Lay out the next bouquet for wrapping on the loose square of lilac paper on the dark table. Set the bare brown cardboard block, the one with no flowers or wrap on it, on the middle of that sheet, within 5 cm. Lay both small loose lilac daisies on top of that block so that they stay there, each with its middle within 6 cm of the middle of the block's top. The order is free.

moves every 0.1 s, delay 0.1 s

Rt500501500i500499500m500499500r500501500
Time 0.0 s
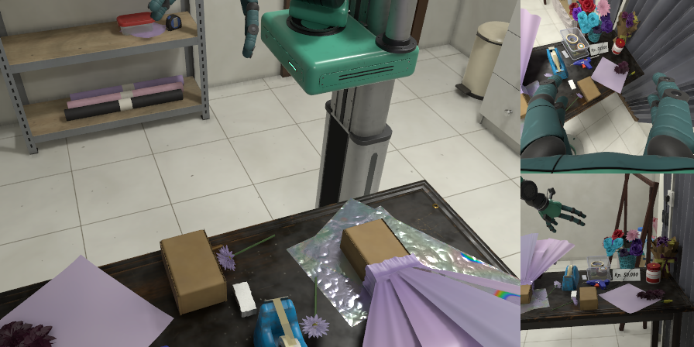C541 R478587436466565432407469518126t518426647i518574647m482574647r482426647e529509537

R503511498501501497500t500512500i500488500m500488500r500512500
R508528494502503492500
R512543491503505487500t500510499i500490499m500490499r500510499
R513550490504508485500t500506499i500490499m500490499r500510499
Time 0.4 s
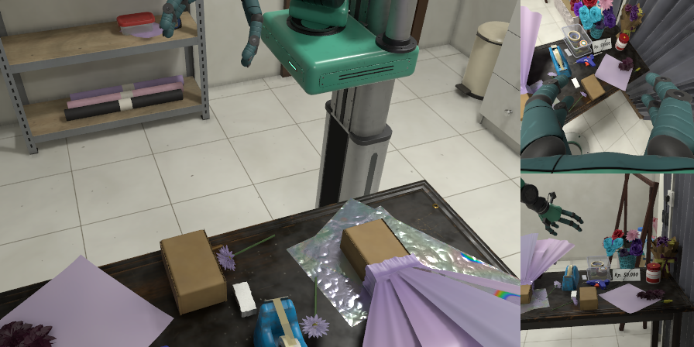C541 R480594435468568434405475520109t518437647i518562647m482562647r482438647e528509534

R513549491504508486500t500506500i500489500m500489500r500511500
R512545491504509488500t500506500i500488500m500488500r500512500
R512541492504509490500t500506500i500488500m500488500r500512500
R512542492505510490500t500507500i500488500m500488500r500512500
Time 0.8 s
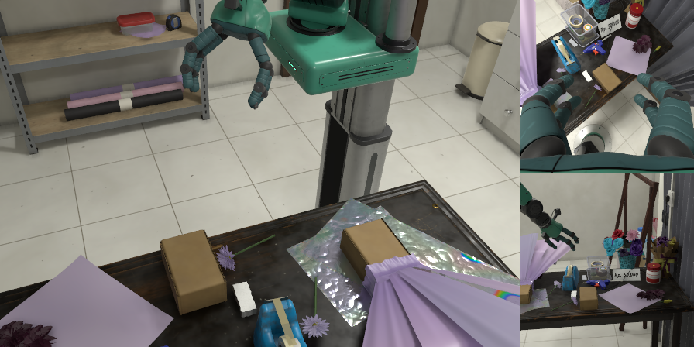C541 R485614431475577442405492530088t518445646i518549647m482549647r482451647e522512519

R512545491507512491500t500508500i500488500m500488500r500512500
R511548490508513492500t500509500i500488500m500488500r500512500e492519454
R511550491509514492500t500509500i500488500m500488500r500512500e496525456
R511554491509516491500t500509500i500488500m500488500r500512500
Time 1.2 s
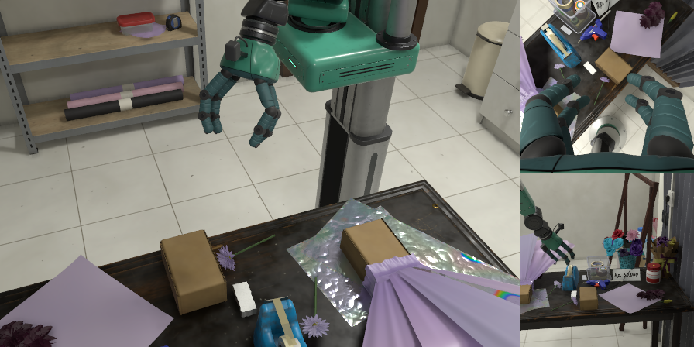C541 R489631428476584452410499543063t518456646i518535647m482535647r482465647e518516503

R513560491511519490500t500512500i500488500m500488500r500512500
R512565489512519490500t500512500i500488500m500488500r500512500
R510561490511518491500t500512500i500495500m500495500r500505500
R507555493509516492500t500512500i500495500m500495500r500505500
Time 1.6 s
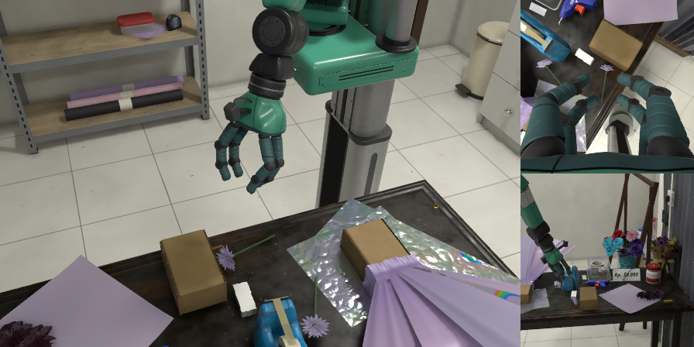C541 R493654425478593469422502563035t518470647i518521647m482521647r482479647e517529484

R505549494508514493500t500506500i500498500m500498500r500502500
R504545494507511495500t500509497i500483494m500483494r500517494
R504539494505507496500t500505500i500499500m500499500r500501500
R503527497503504498500t500511496i500486494m500486494r500514494
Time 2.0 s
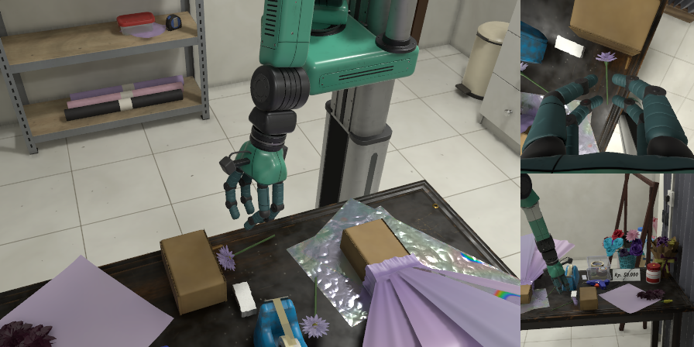C541 R495674423481597484435500576014t518481645i518511644m482511644r482489644e515544468

R501512499t500520491i500475486m500475486r500525486
Rt500498501i500507502m500507502r500493502
Ri500515506
Rt500492504
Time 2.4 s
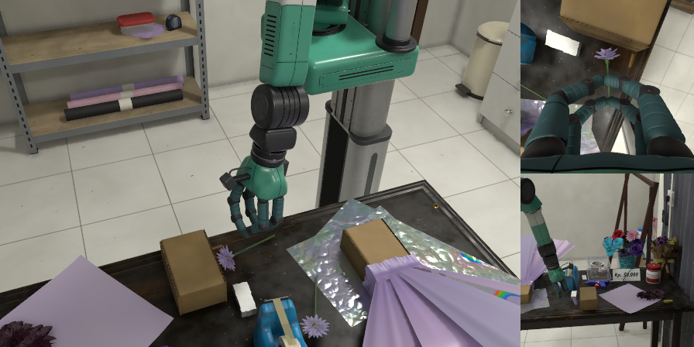C541 R496679422482597486437500577003t518488644i518507643m482509643r482491643e514550464

R500501500t500495502i500508502m500507502r500493502
R500504501500498499500
R500507502500497499500
R500508502
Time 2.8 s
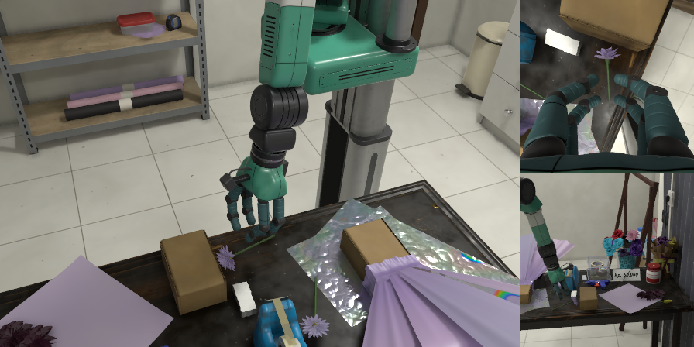C541 R496680423483597486435500576021t518481647i518518646m482518647r482482647e514550464

R500508501500499500500
R500507501
R500505501
hold
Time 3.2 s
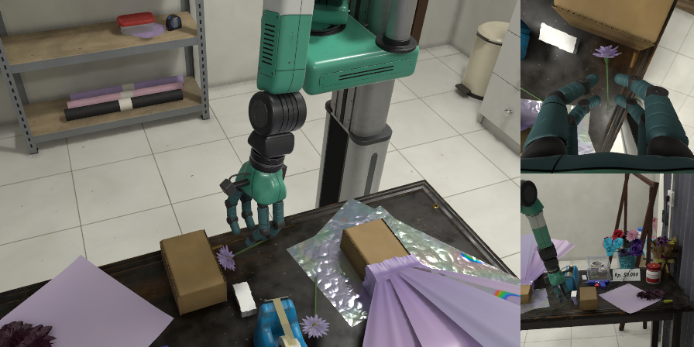C541 R496683423483598485434500575022t518481647i518519646m482519647r482481647e513552462

hold
R500502500
R499513500
R499524499
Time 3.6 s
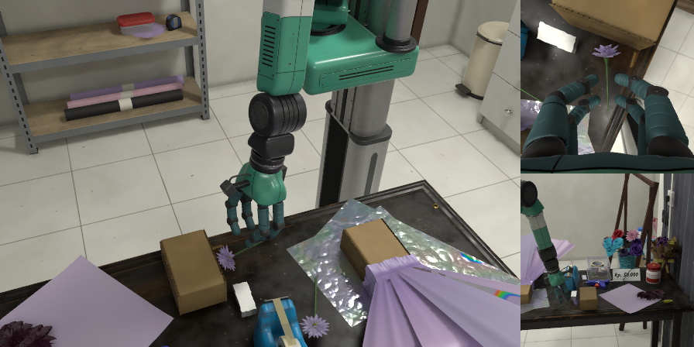C541 R496684423483598485434500575022t518481647i518519646m482519647r482481647e513553462

R499526498
R499520498
R500510500
R500503500
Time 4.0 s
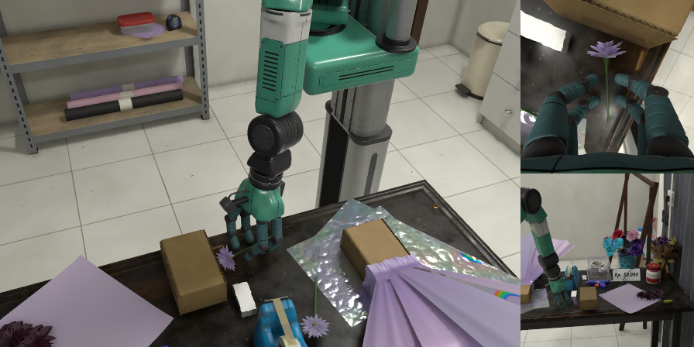C541 R496693423483598485434500575022t518481647i518519646m482519646r482481646e512560458

hold
hold
Rt500505500i500495500m500496500r500504500
hold
Rt500506500i500495500
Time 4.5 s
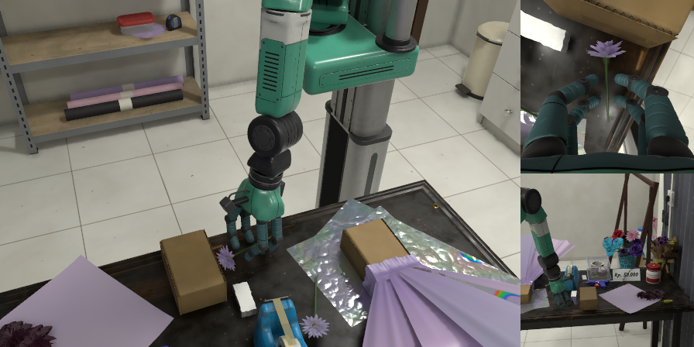C541 R496693423483598485434500575020t518482647i518518646m482518646r482481646e512561458

Rt500505500i500495500m500496500r500504500
Rt500505500i500495500m500496501r500504501
Rt500505500i500495500
Rt500505500i500495500m500496500r500505500
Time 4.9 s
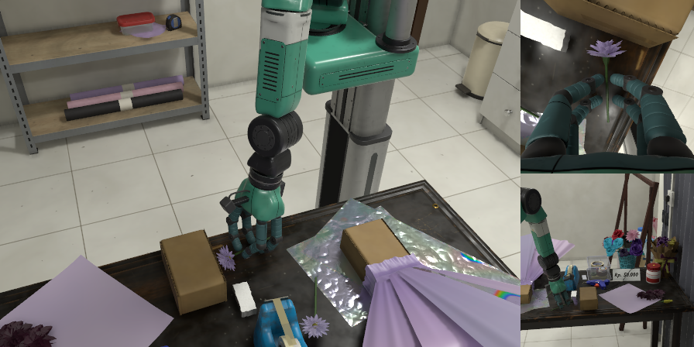C541 R496693423484598485434500575006t518489647i518512647m482515646r482485646e512561458

Rt500505500i500495500m500494500r500506500
Rt500500499i500500499r500506500
Rt500500499i500500499m500495500r500505500
Rm500494500r500506500
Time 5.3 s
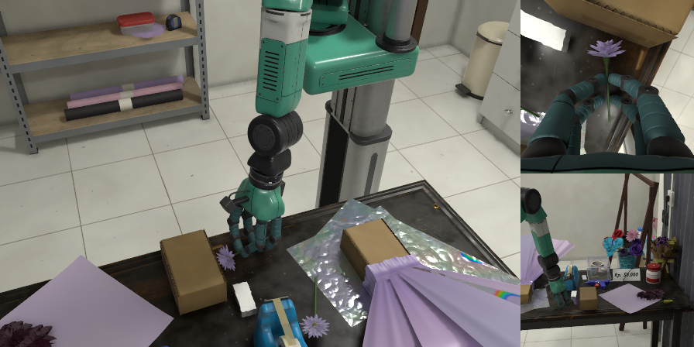C541 R496693423484598485434500575001t518492648i518509647m482511647r482489647e512561458

Rr500505500
Rt500503498i500496498m500496498r500504498
Rt500507497i500491496m500491495r500509495
R500498499
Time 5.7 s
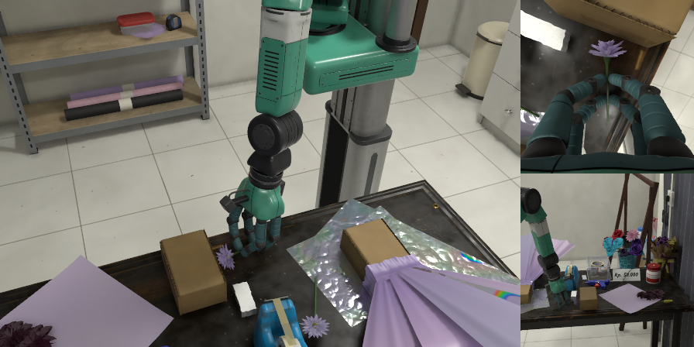C541 R496692423484598485434500575001t518492646i518510646m482509647r482492647e512560458

R501487500t500505498i500492497m500492497r500508497
R502474501t500504499i500493498m500494498r500506498
R503465502t500503499i500495498m500495498r500505498
R503464502
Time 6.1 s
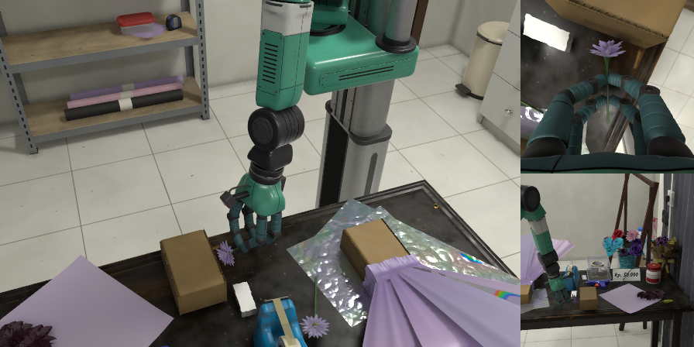C541 R496688423483598485434500575000t518493646i518509646m482508646r482492646e513557460

R503467503i500495498
R502476502
R501488501
hold
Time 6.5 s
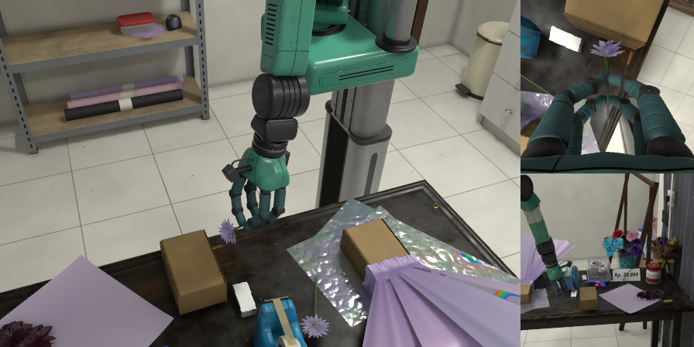C541 R497675424483597485434500575000t518493646i518509646m482508646r482492646e515546467

hold
hold
hold
R494494497497493502500
R489488495494486503500
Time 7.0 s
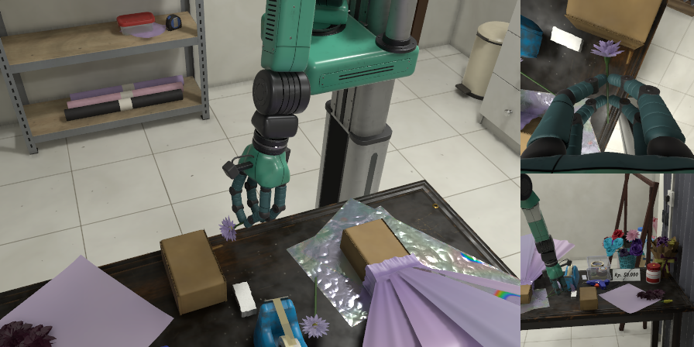C541 R497674424483598485434500575000t518493646i518509646m482508646r482492646e515546467

R484487493492482503500
R482490492493482502500
R481494491494482500500
R481495491494482500500
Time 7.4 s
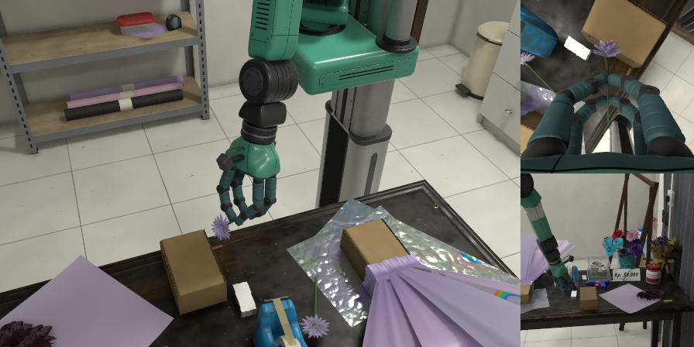C541 R491670421484595473419503559000t518493646i518509646m482508646r482493646e511542471

R480497490494481500500
R481498490495481499500
R481499491497481499500
R481499491498480500500
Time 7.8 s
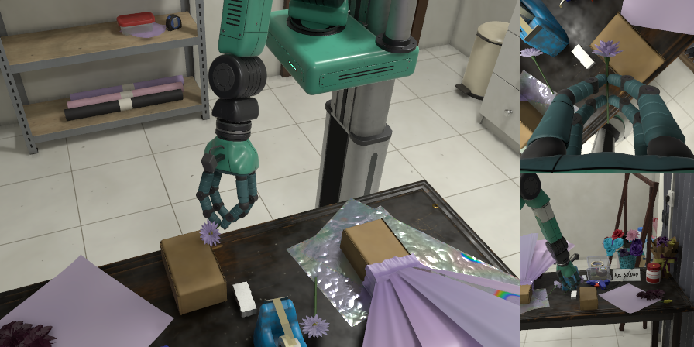C541 R484668417493593463407508536000t518493646i518509646m482508646r482493646e502543473

R482500491499480501500
R483500491500480501500
R483501491502481502500
R483501491503481504500
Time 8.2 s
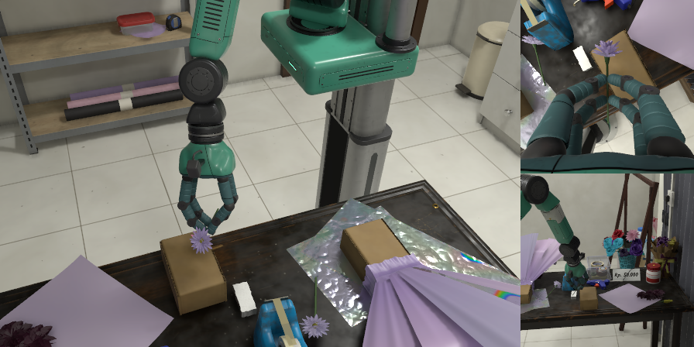C541 R477668414504592461401508509000t518493646i518508646m482508646r482493646e495547474

R485503491503481505500
R485504491504481505500
R486506492505482506500
R486508491506484507500
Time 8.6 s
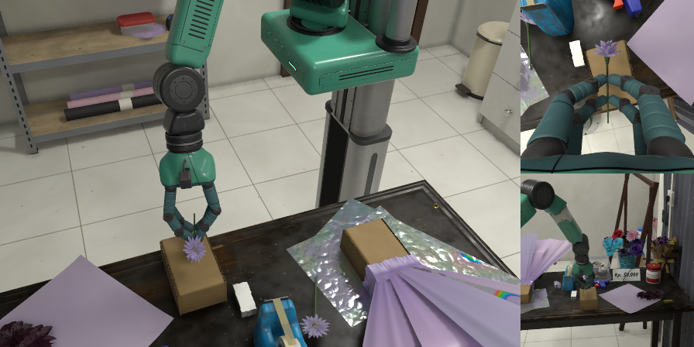C541 R471669410508594467401503483000t518493646i518508646m482508646r482493646e490552472

R489512491506486507500
R491516492505490506500
R495517495503494503500
R498515497
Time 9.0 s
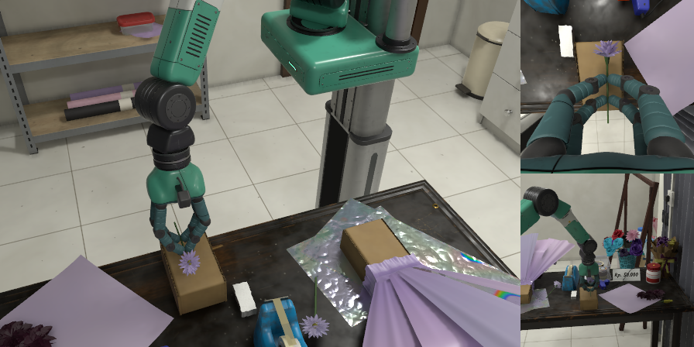C541 R466674407505597476407496464000t518493646i518508646m482508646r482493646e489559468

R500509499
R500504499500500500500
hold
hold
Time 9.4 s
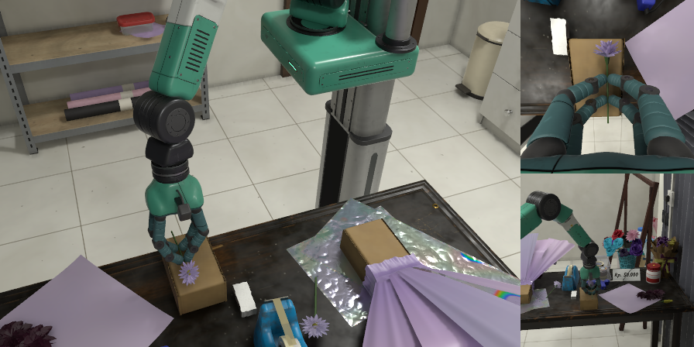C541 R465678406505597477408496462000t518493646i518508646m482508646r482493646e488563466

hold
Rt500502499i500498499m500498499r500502499
Rt500499500i500499500m500499500r500500501
Rt500498500i500502500m500502500r500498500
Rt500496500i500504500m500504500r500496500
Rt500491500i500509500m500508500r500491500
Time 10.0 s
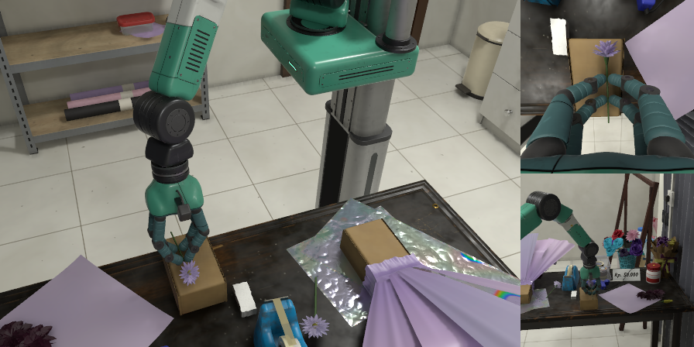C541 R465678406505597477408496462002t518491647i518510646m482510646r482492646e488563466

Rt500493500i500506500r500491500
Ri500504500r500492500
Rr500494500
R501491501t500499500r500496501
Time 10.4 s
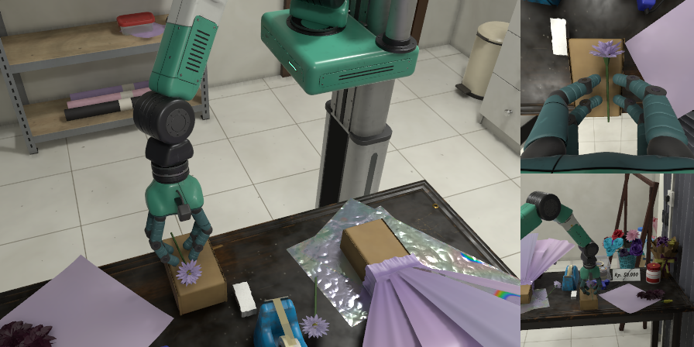C541 R465678406505597477408496462016t518484646i518516646m482517647r482483646e488563466

R503475503
R513465501500502500500r500501500
R527465497501505499500r500502500
R541476493501508499500r500503500
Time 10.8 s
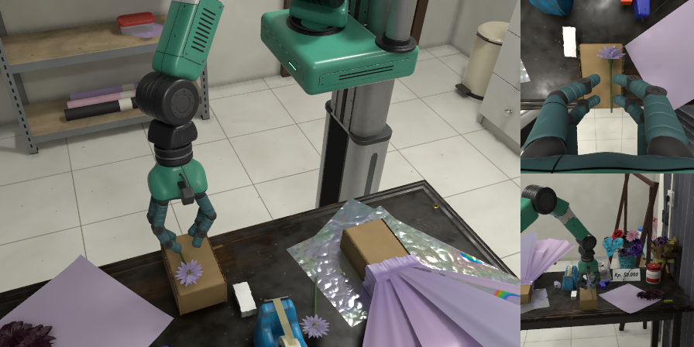C541 R469668407505597477407496464017t518483647i518517646m482517647r482481647e491556469

R548488490500510499500
R551496490500511499500r500501500
R551499489500512499500
R552500488500512499500
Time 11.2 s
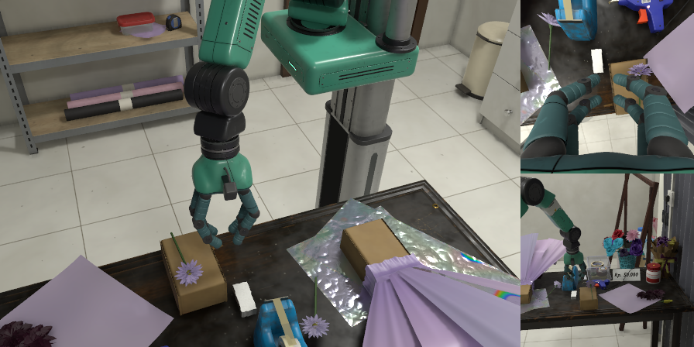C541 R488663403503597477403498477017t518483647i518517646m482517647r482483647e503549468

R552500488500512499500
R551503488500512499500
R550509488500512499500
R545517488500512499500
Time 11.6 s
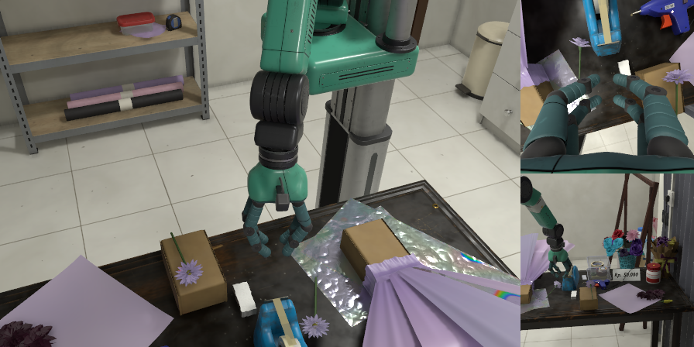C541 R509664398500597477400498494017t518483647i518517646m482517647r482483647e516548465

R538525488500511499500
R528530490500508499500
R519531492500506499500
R511524495
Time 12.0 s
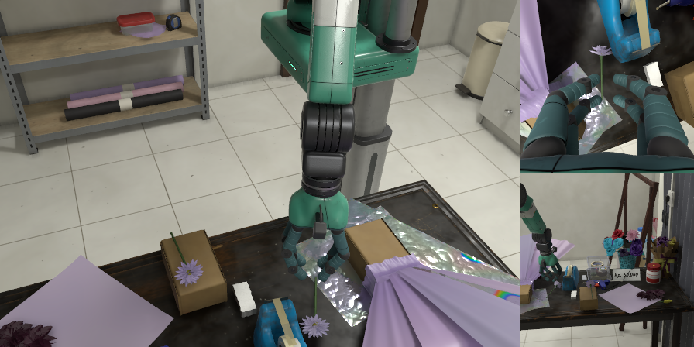C541 R523674394498597477400499507017t518483647i518517646m482517647r482483647e527555459

R505512497
hold
hold
R500500501
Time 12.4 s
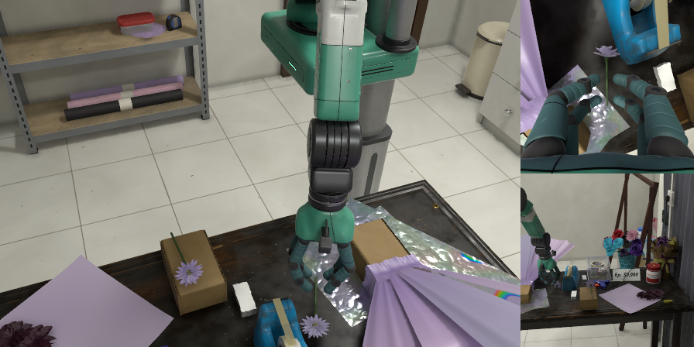C541 R525679393498597477400500509017t518483647i518517646m482517647r482483647e528560456

R500503500
R500513499500501500500
R500524497
R500528497
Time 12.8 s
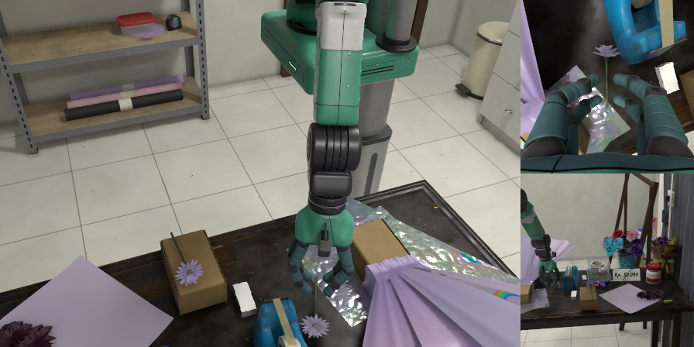C541 R525682393498597478401500510017t518483647i518517646m482517647r482483647e528562455

R499526497
R499520498
R500514498
R500508499
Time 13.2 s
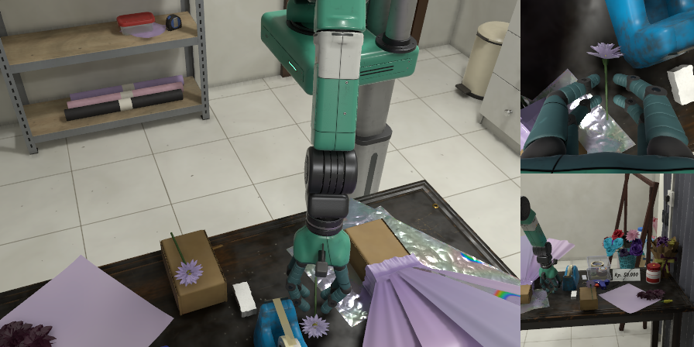C541 R525692391498597478401500510017t518483647i518517646m482517647r482483647e528570451

hold
hold
Rt500505500i500496500m500496500r500504500
hold
Rt500505500i500496500m500496500r500504500
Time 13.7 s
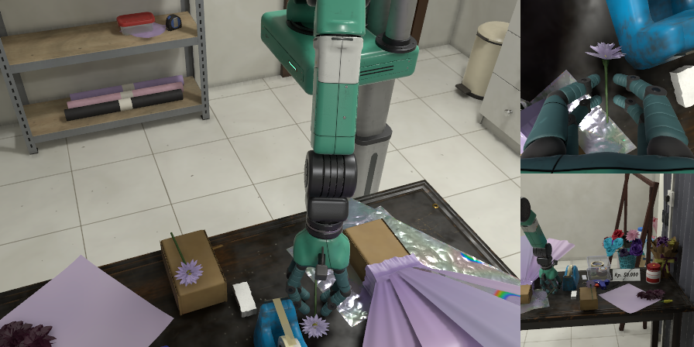C541 R525693391498597478401500510016t518484647i518516646m482517646r482484646e528571451

Rt500505500i500496500m500496500r500504500
Rt500505500i500496500m500496500r500504500
Rt500505500i500496500m500496500r500504500
Rt500505500i500496500m500496500r500504500
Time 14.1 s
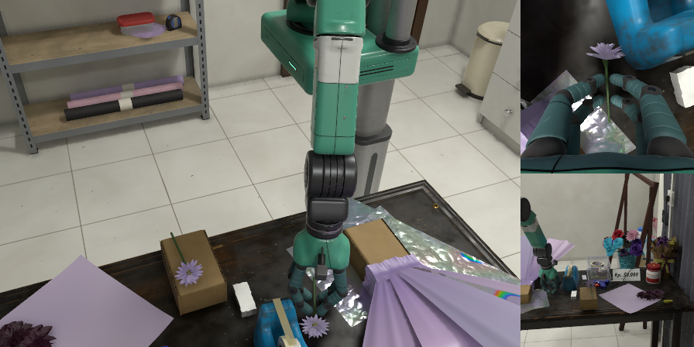C541 R525693391498597477401500510004t518491647i518511646m482512646r482488646e528571451

Rt500500499i500501500m500495500r500504500
Rt500499499i500501500m500501500r500504500
Rm500501500r500504500
Rt500505499i500494498m500495498r500504498
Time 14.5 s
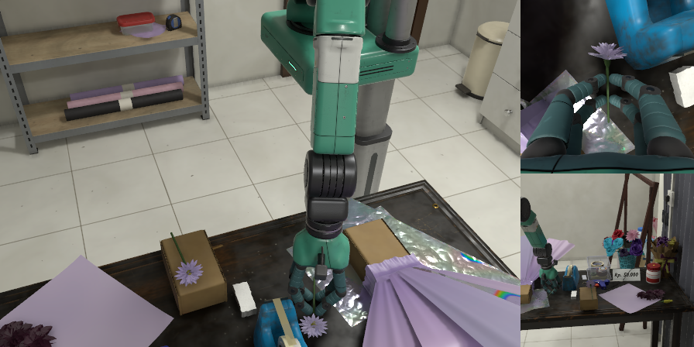C541 R525693391497597477400500510003t518492646i518511647m482510647r482492647e528571451

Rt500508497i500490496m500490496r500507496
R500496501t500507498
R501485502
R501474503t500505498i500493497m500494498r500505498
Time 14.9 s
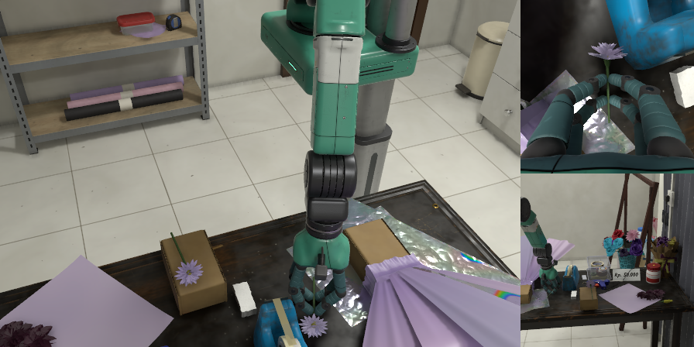C541 R525692391498597478400500510000t518494646i518509646m482509646r482493646e528571451

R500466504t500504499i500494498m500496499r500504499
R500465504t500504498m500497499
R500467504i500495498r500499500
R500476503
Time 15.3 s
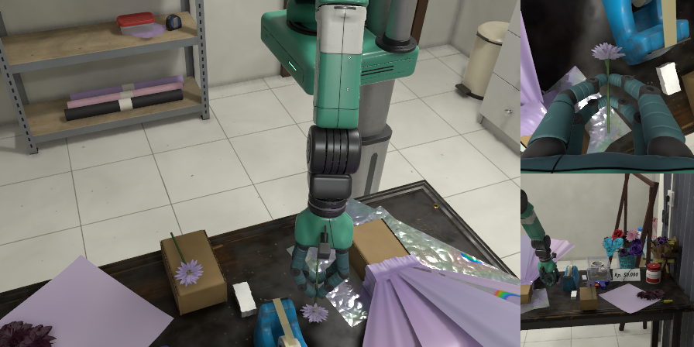C541 R525680392498597477401500510000t518494647i518509646m482505645r482497645e528561455

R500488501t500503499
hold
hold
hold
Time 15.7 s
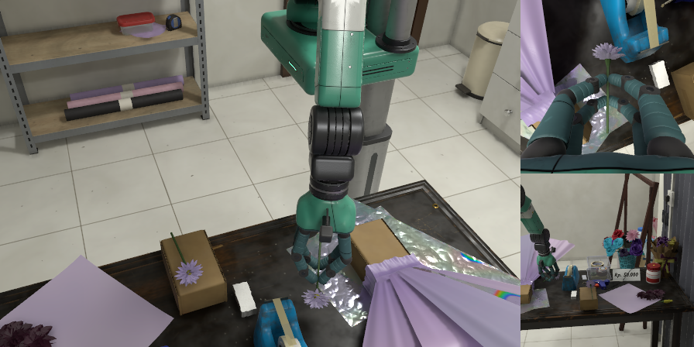C541 R525674393498597477401500510000t518494647i518509646m482505645r482496645e528556458

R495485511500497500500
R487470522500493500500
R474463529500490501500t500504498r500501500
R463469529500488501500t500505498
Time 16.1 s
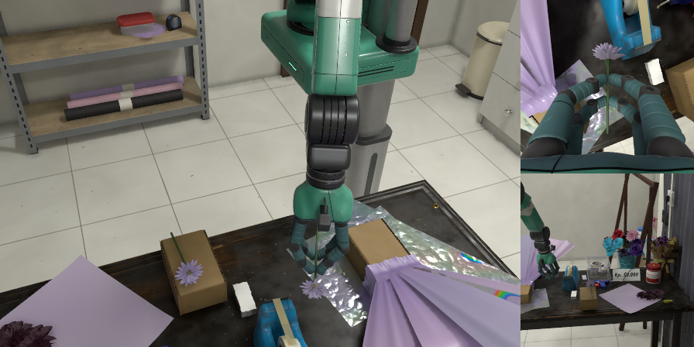C541 R523668397498597477400500506000t518494647i518509646m482505645r482496645e527551462

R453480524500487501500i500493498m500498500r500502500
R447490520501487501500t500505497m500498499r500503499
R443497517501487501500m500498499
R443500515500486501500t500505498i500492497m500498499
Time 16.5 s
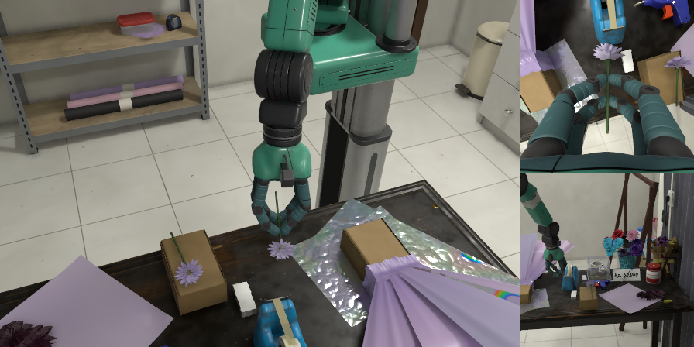C541 R505659407501597477401498488000t518494646i518509647m482504645r482497645e516541471

R442503514500486501500
R445507513500487501500t500506498
R454519510500489501500
R465531506500491501500
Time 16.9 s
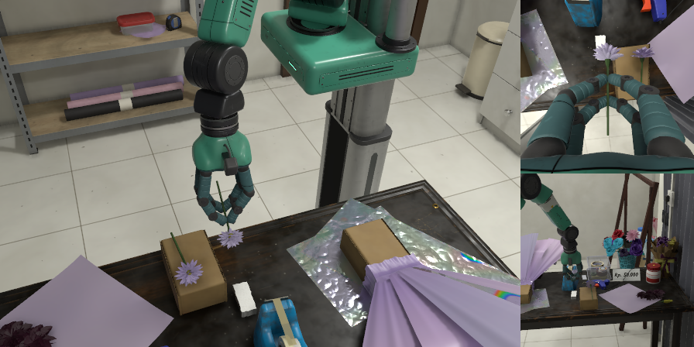C541 R482660413505597478405498470000t518494646i518509647m482503644r482498644e501543474

R480536501500494501500t500506497m500498499r500502499
R491533498
R498526498
R500519498
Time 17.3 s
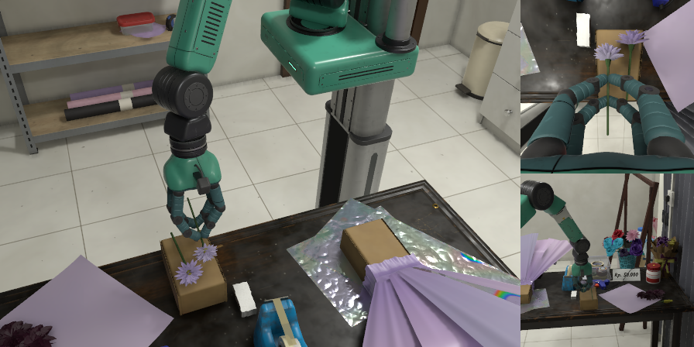C541 R472673414506597478408497462000t518495646i518509647m482503644r482498644e492553470

R501511499
hold
hold
hold
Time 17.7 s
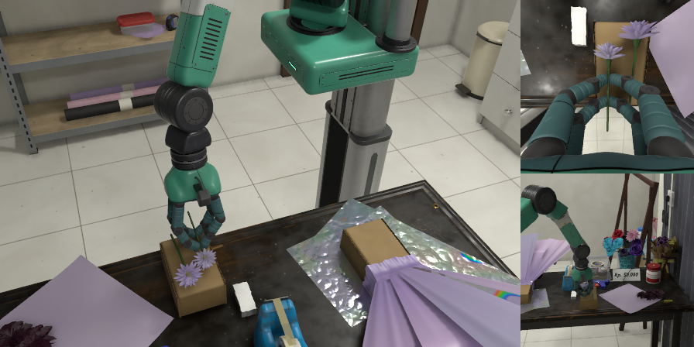C541 R472678414506597477408496462000t519495646i518509647m482503644r482498644e491557468

Rm500503501r500497501
Rm500502500r500498500
Rm500502500r500498500
Rt500505498m500502500r500498500
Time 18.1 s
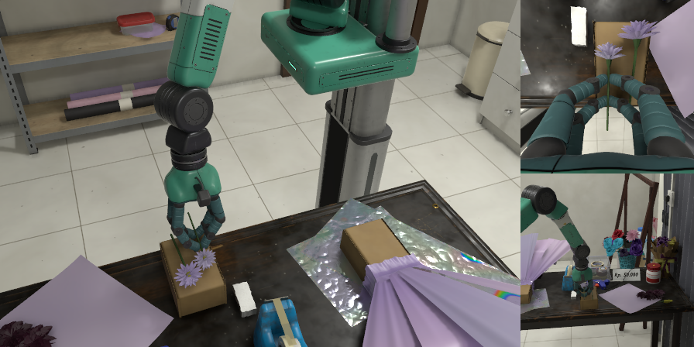C541 R472678414506597477408496462000t519495646i518509647m482505645r482496645e491557468

Rm500502500r500498500
Rm500502500r500498500
Rm500502500r500498500
hold
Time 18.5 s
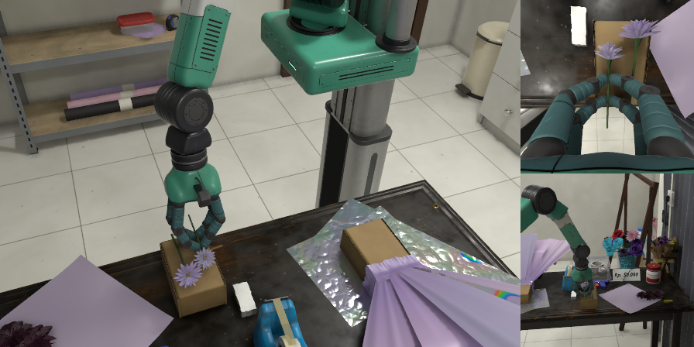C541 R472678414506597477408496462000t519495646i518510647m482508645r482493645e491557468

hold
Rm500502500r500498500
hold
Rm500502500
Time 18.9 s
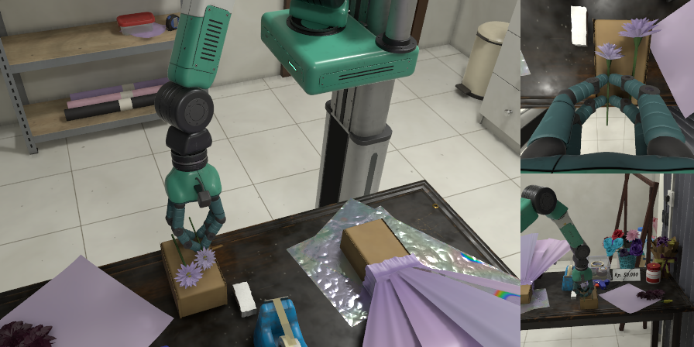C541 R473678414506597478408497462000t519495646i518510647m482510645r482491645e491557468

Rm500503501r500498500
hold
Rm500503501
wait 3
Rt500503499i500496499r500499500
Rt500500499i500499500r500501500
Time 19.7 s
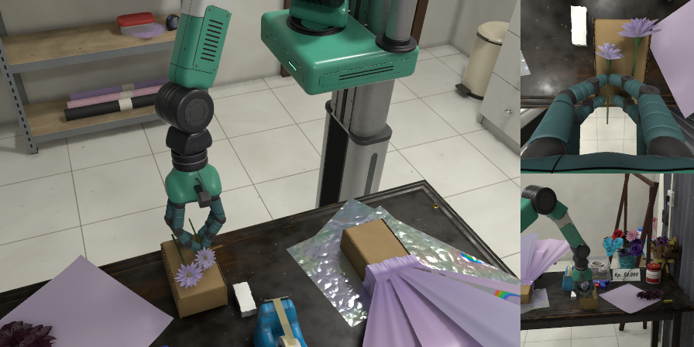C541 R473678414506597478408497462000t519495646i518510647m482514646r482489645e491557468

Rt500498500i500502500m500502500r500498500
Rt500496500i500504499m500504500r500496500
Rt500490500i500507499m500505500r500493500
Rm500502500r500497501
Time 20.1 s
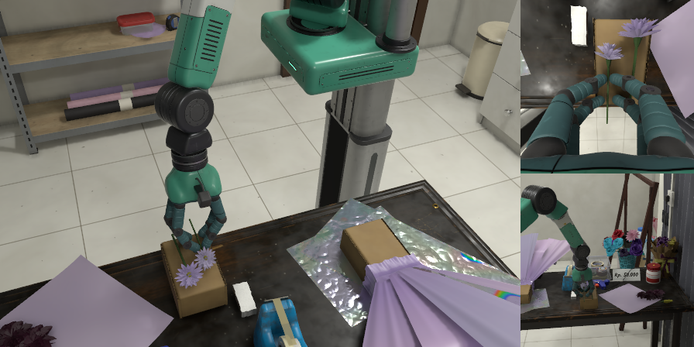C541 R473678414506597478408497462003t519492646i518512647m482516646r482487645e491557468

Rm500499500
Ri500501500r500500501
R499493500498500499500
R496482501495500497500
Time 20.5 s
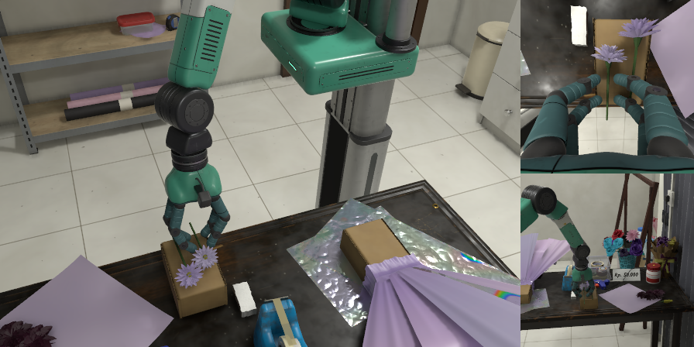C541 R473678414506597478408497462018t519483646i518517646m482517646r482484646e491557468

R491475500493500495500
R485478497491500493500
R485486495492501494500
R491494497
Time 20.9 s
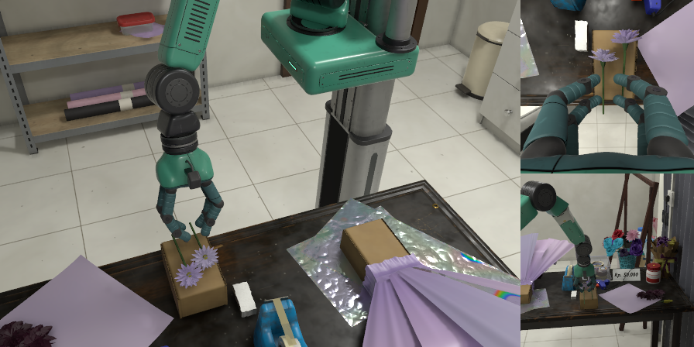C541 R470670413511594469407499462018t519483646i518517646m482517646r482483646e488552473

R498499499498500499500
hold
R500501500
Rt500493500i500507500m500507500r500493500
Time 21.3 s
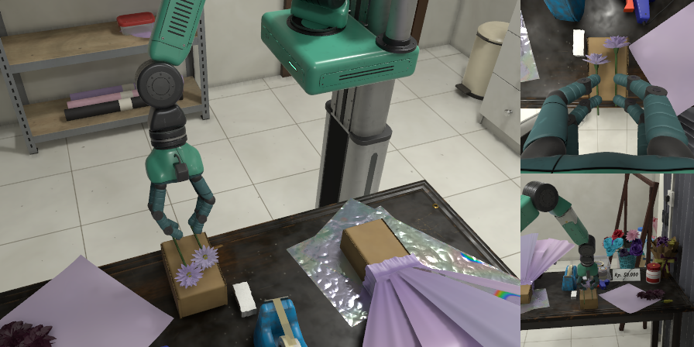C541 R467668412514593465407500463018t519483646i518517646m482517646r482483646e486552475

R501502499499501499500t500481500i500519500m500519500r500481500
R501505499497502499500t500471500i500529500m500530500r500470500
R501508498497502499500t500466500i500535500m500535500r500465500
R501510497m500526500r500474500
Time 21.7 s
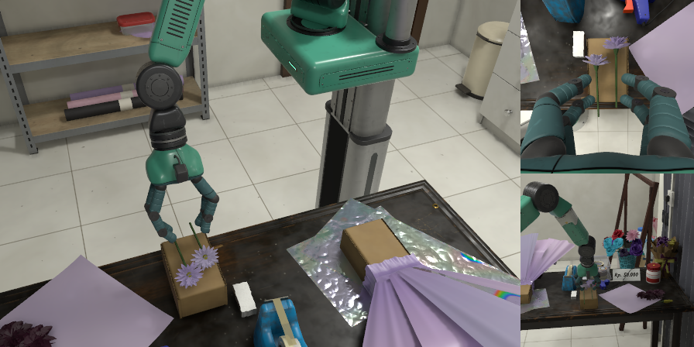C541 R468669412514592463407500464053t519465646i518534647m482533647r482467647e485553474

R501513495
R502516495
R502523494
R502528494
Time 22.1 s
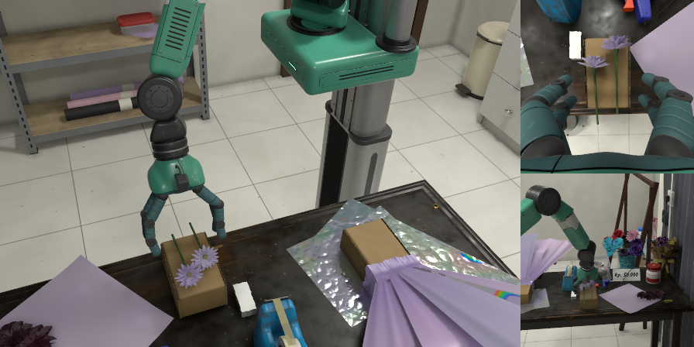C541 R468674410514591462406500465101t519441646i518558647m482559647r482441647e485557472

R502529494
R502525495
R501515497
hold
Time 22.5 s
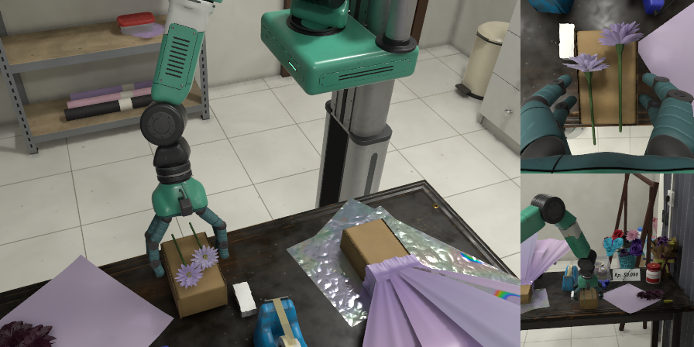C541 R469685408514591462406500465101t519441646i518559647m482559647r482441647e483566468

R500500500
hold
hold
Rt500509500i500495500m500495500r500504500
hold
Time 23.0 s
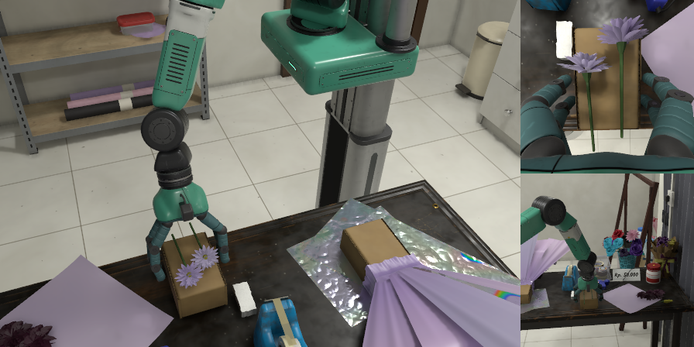C541 R469687408514591462406500465101t519441646i518559647m482559647r482441647e483567467

Rt500506500i500495500m500495500r500504500
Rt500500501i500495500m500495500r500504500
Rt500499500i500495500m500495500r500504500
Rt500495500i500495500m500495500r500504500
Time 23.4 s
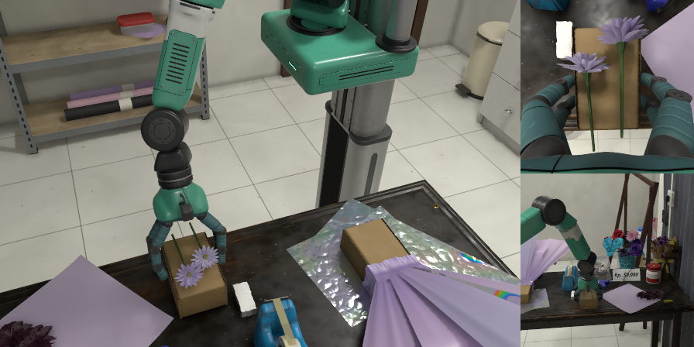C541 R469687408514591462406500465088t519449647i518553647m482553647r482446647e483567467

Ri500495500m500495500r500504500
Ri500495500m500495500r500504500
Ri500495500m500495500r500504500
Ri500495500m500495500r500499500
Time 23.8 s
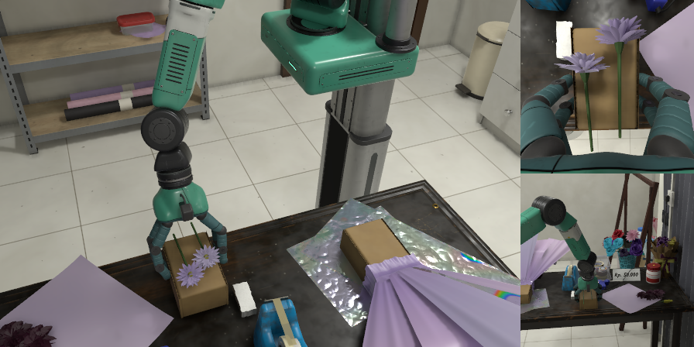C541 R469687408514591462406500465087t519444647i518547647m482547647r482450647e483567467

Rt500507500r500504500
Rt500511500i500491500m500491500r500511500
Rt500510500i500490500m500490500r500513500
hold
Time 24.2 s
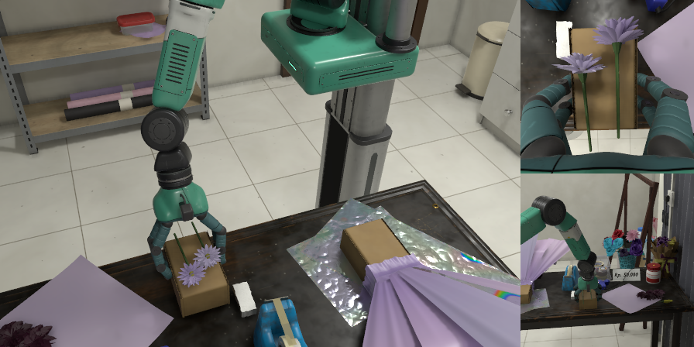C541 R469687408514591462406500465079t519449647i518545647m482545647r482450647e483567467

R500496500
R500490500
R500485500
R500483500
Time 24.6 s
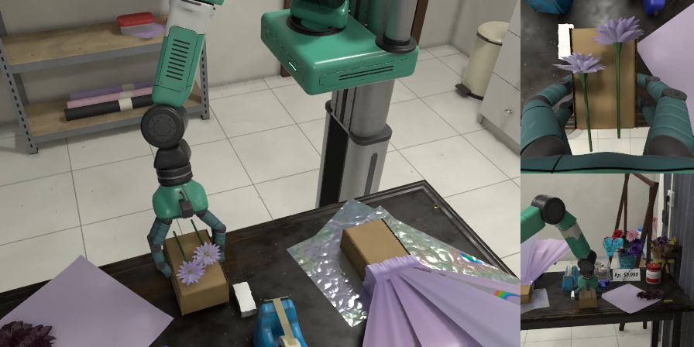C541 R469684408514591462406500465078t519450647i518544647m482544647r482450647e483565468

R500486500
hold
hold
hold
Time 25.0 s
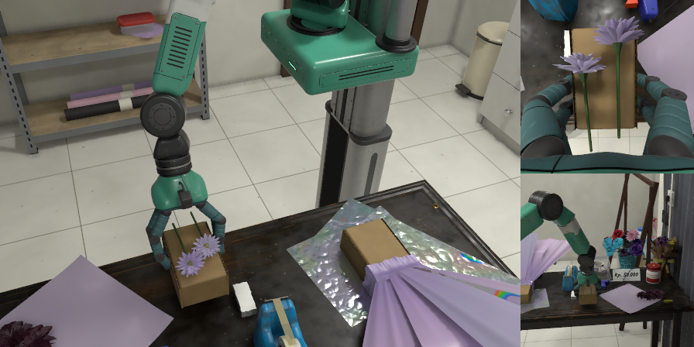C541 R469680408514591462406500465078t519450647i518544647m482544647r482450647e484562469

R489500494500502500500
R478500488500504500500
R466500482500507500500
R459500480500509500500
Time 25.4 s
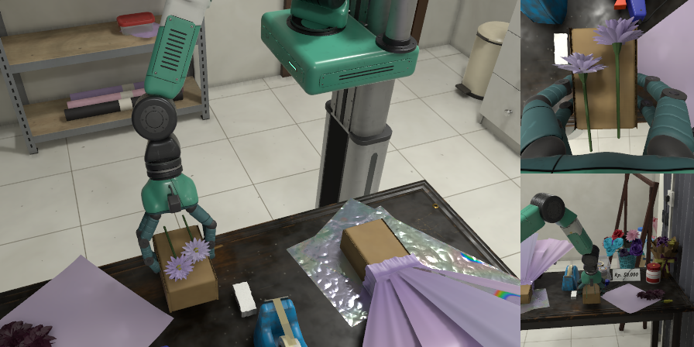C541 R463680405513591461405500468078t519450647i518544647m482544647r482450647e483564469

R454499477500510500500
R455500477500510500500
R456500477500510500500
R458500478499509500500
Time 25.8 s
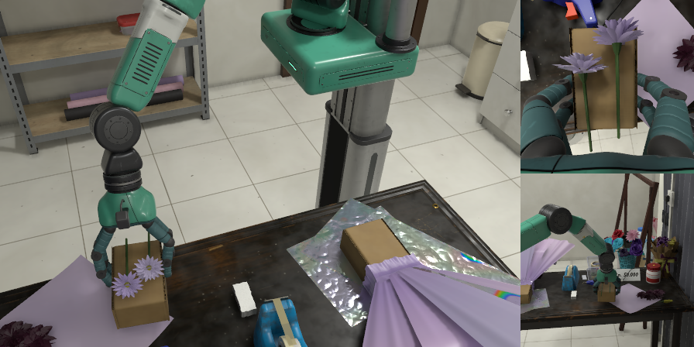C541 R445680396508592460402500481078t519450647i518544647m482544647r482450647e477574468

R462502480499507501500
R466504483499505501500
R474508486
R481512490
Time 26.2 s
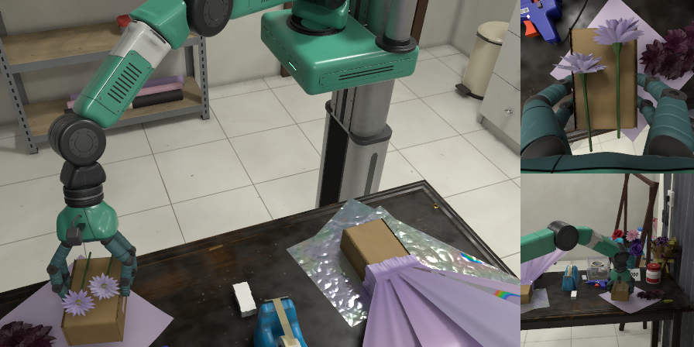C541 R430681388504591460401500490078t519450647i518544647m482544647r482450647e471590467

R490514494
R496512497
R499507499
hold
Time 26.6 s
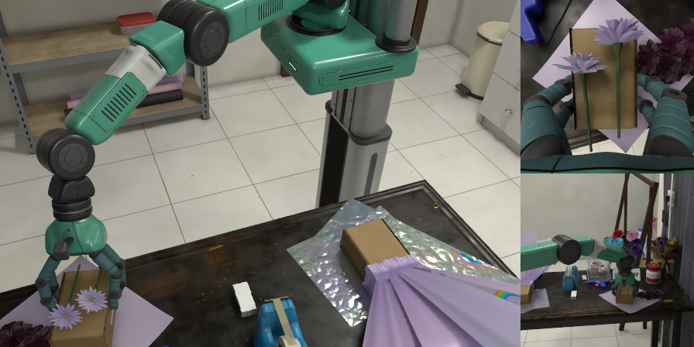C541 R427686386504591459401500490078t519450647i518544647m482544647r482450647e470604467

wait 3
Rt500503500i500495500m500495500r500506500
Rt500501500i500500501m500500501r500500501
Rt500498500i500502500m500502500r500498500
Rt500496500i500504500m500504500r500496500
Rt500490500i500514500m500514500r500490500
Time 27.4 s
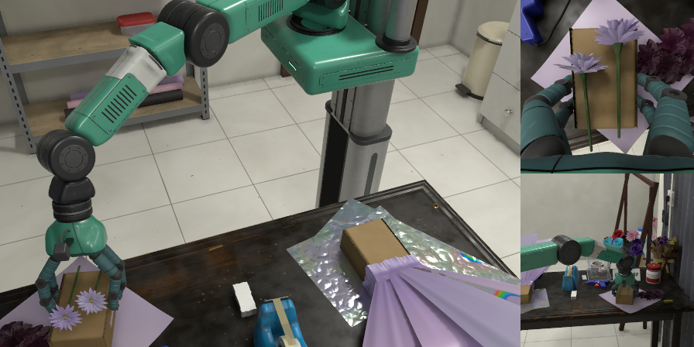C541 R427687386504591459400500490082t519448647i518546647m482546647r482448647e470604467

Rt500490500i500515500m500515500r500489500
Rt500494500i500511499m500511499r500494500
Ri500504499m500504499
hold
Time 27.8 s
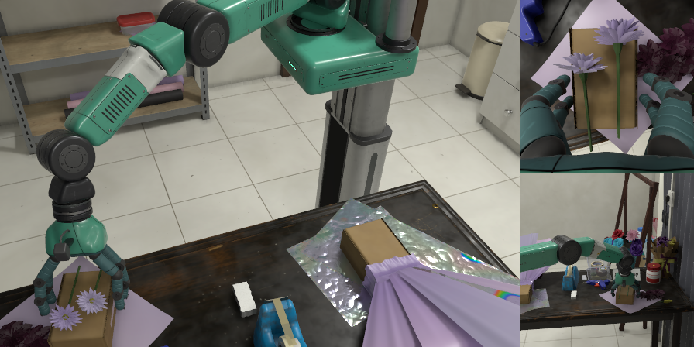C541 R427687386504591459400500490105t519439647i518560647m482560647r482439647e470604467

hold
hold
hold
R500494501
R500483504
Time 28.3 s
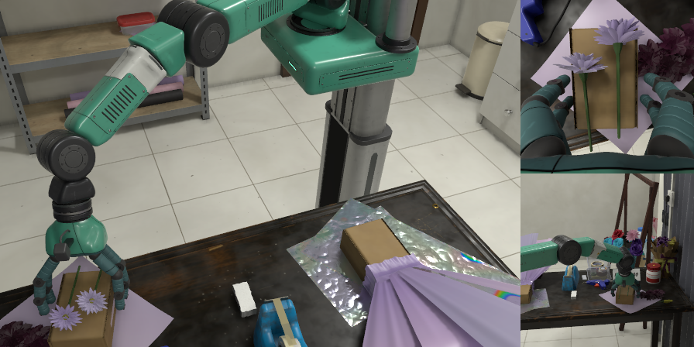C541 R427687386504591459401500490106t519439647i518561647m482561647r482439647e470604467

R500469507
R501460511
R503457515
R507458521
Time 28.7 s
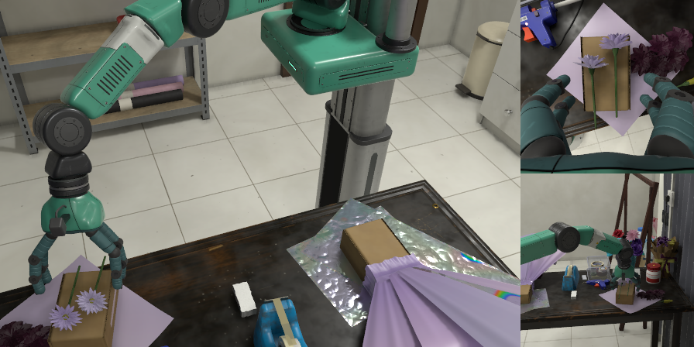C541 R427674389504591459400500490106t519439647i518561647m482561647r482439647e470591468

R510462525501500500500
R513468527
R514475526
R513481524
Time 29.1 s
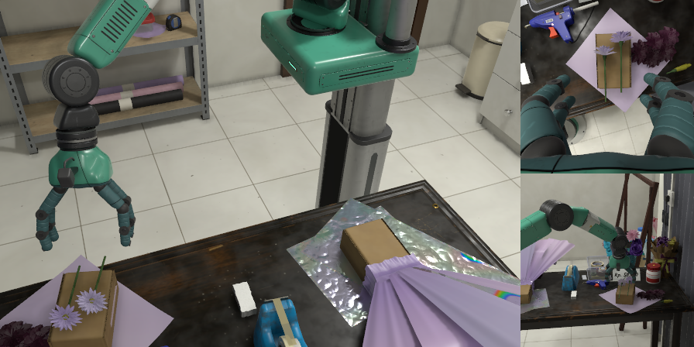C541 R431659399503591459400499490106t519439647i518561647m482561647r482439647e472568474

R510487518
R505494509
hold
hold
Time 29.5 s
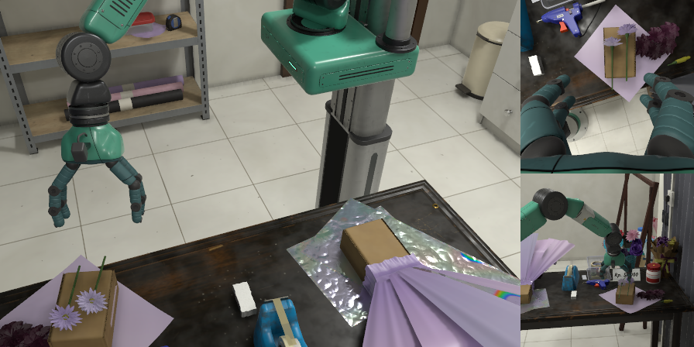C541 R434655405504591459400499490106t519439647i518561647m482561647r482439647e475558479

hold
hold
hold
hold
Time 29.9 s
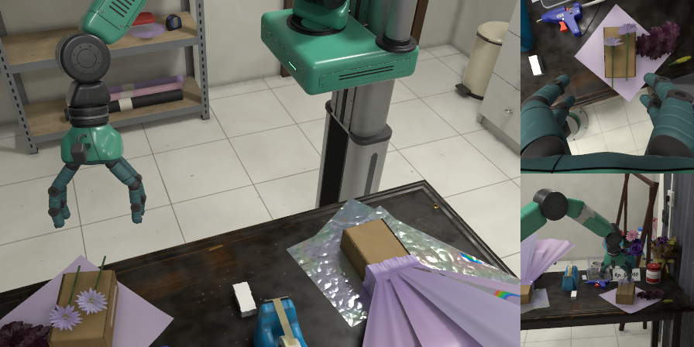C541 R434655405504591460400500490106t519439647i518561647m482561647r482439647e475558479

hold
hold
hold
hold
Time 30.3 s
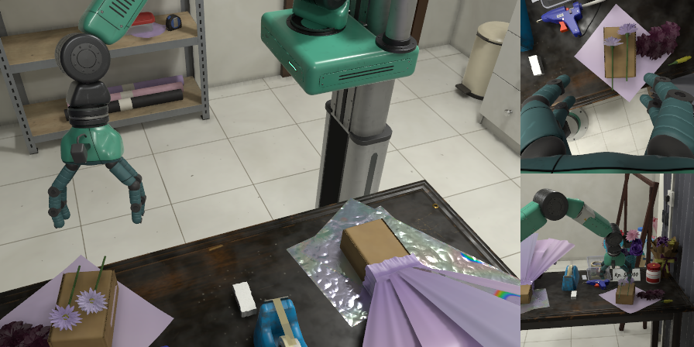C541 R434655405504591460400500490106t519439647i518561647m482561647r482439647e475558479

done
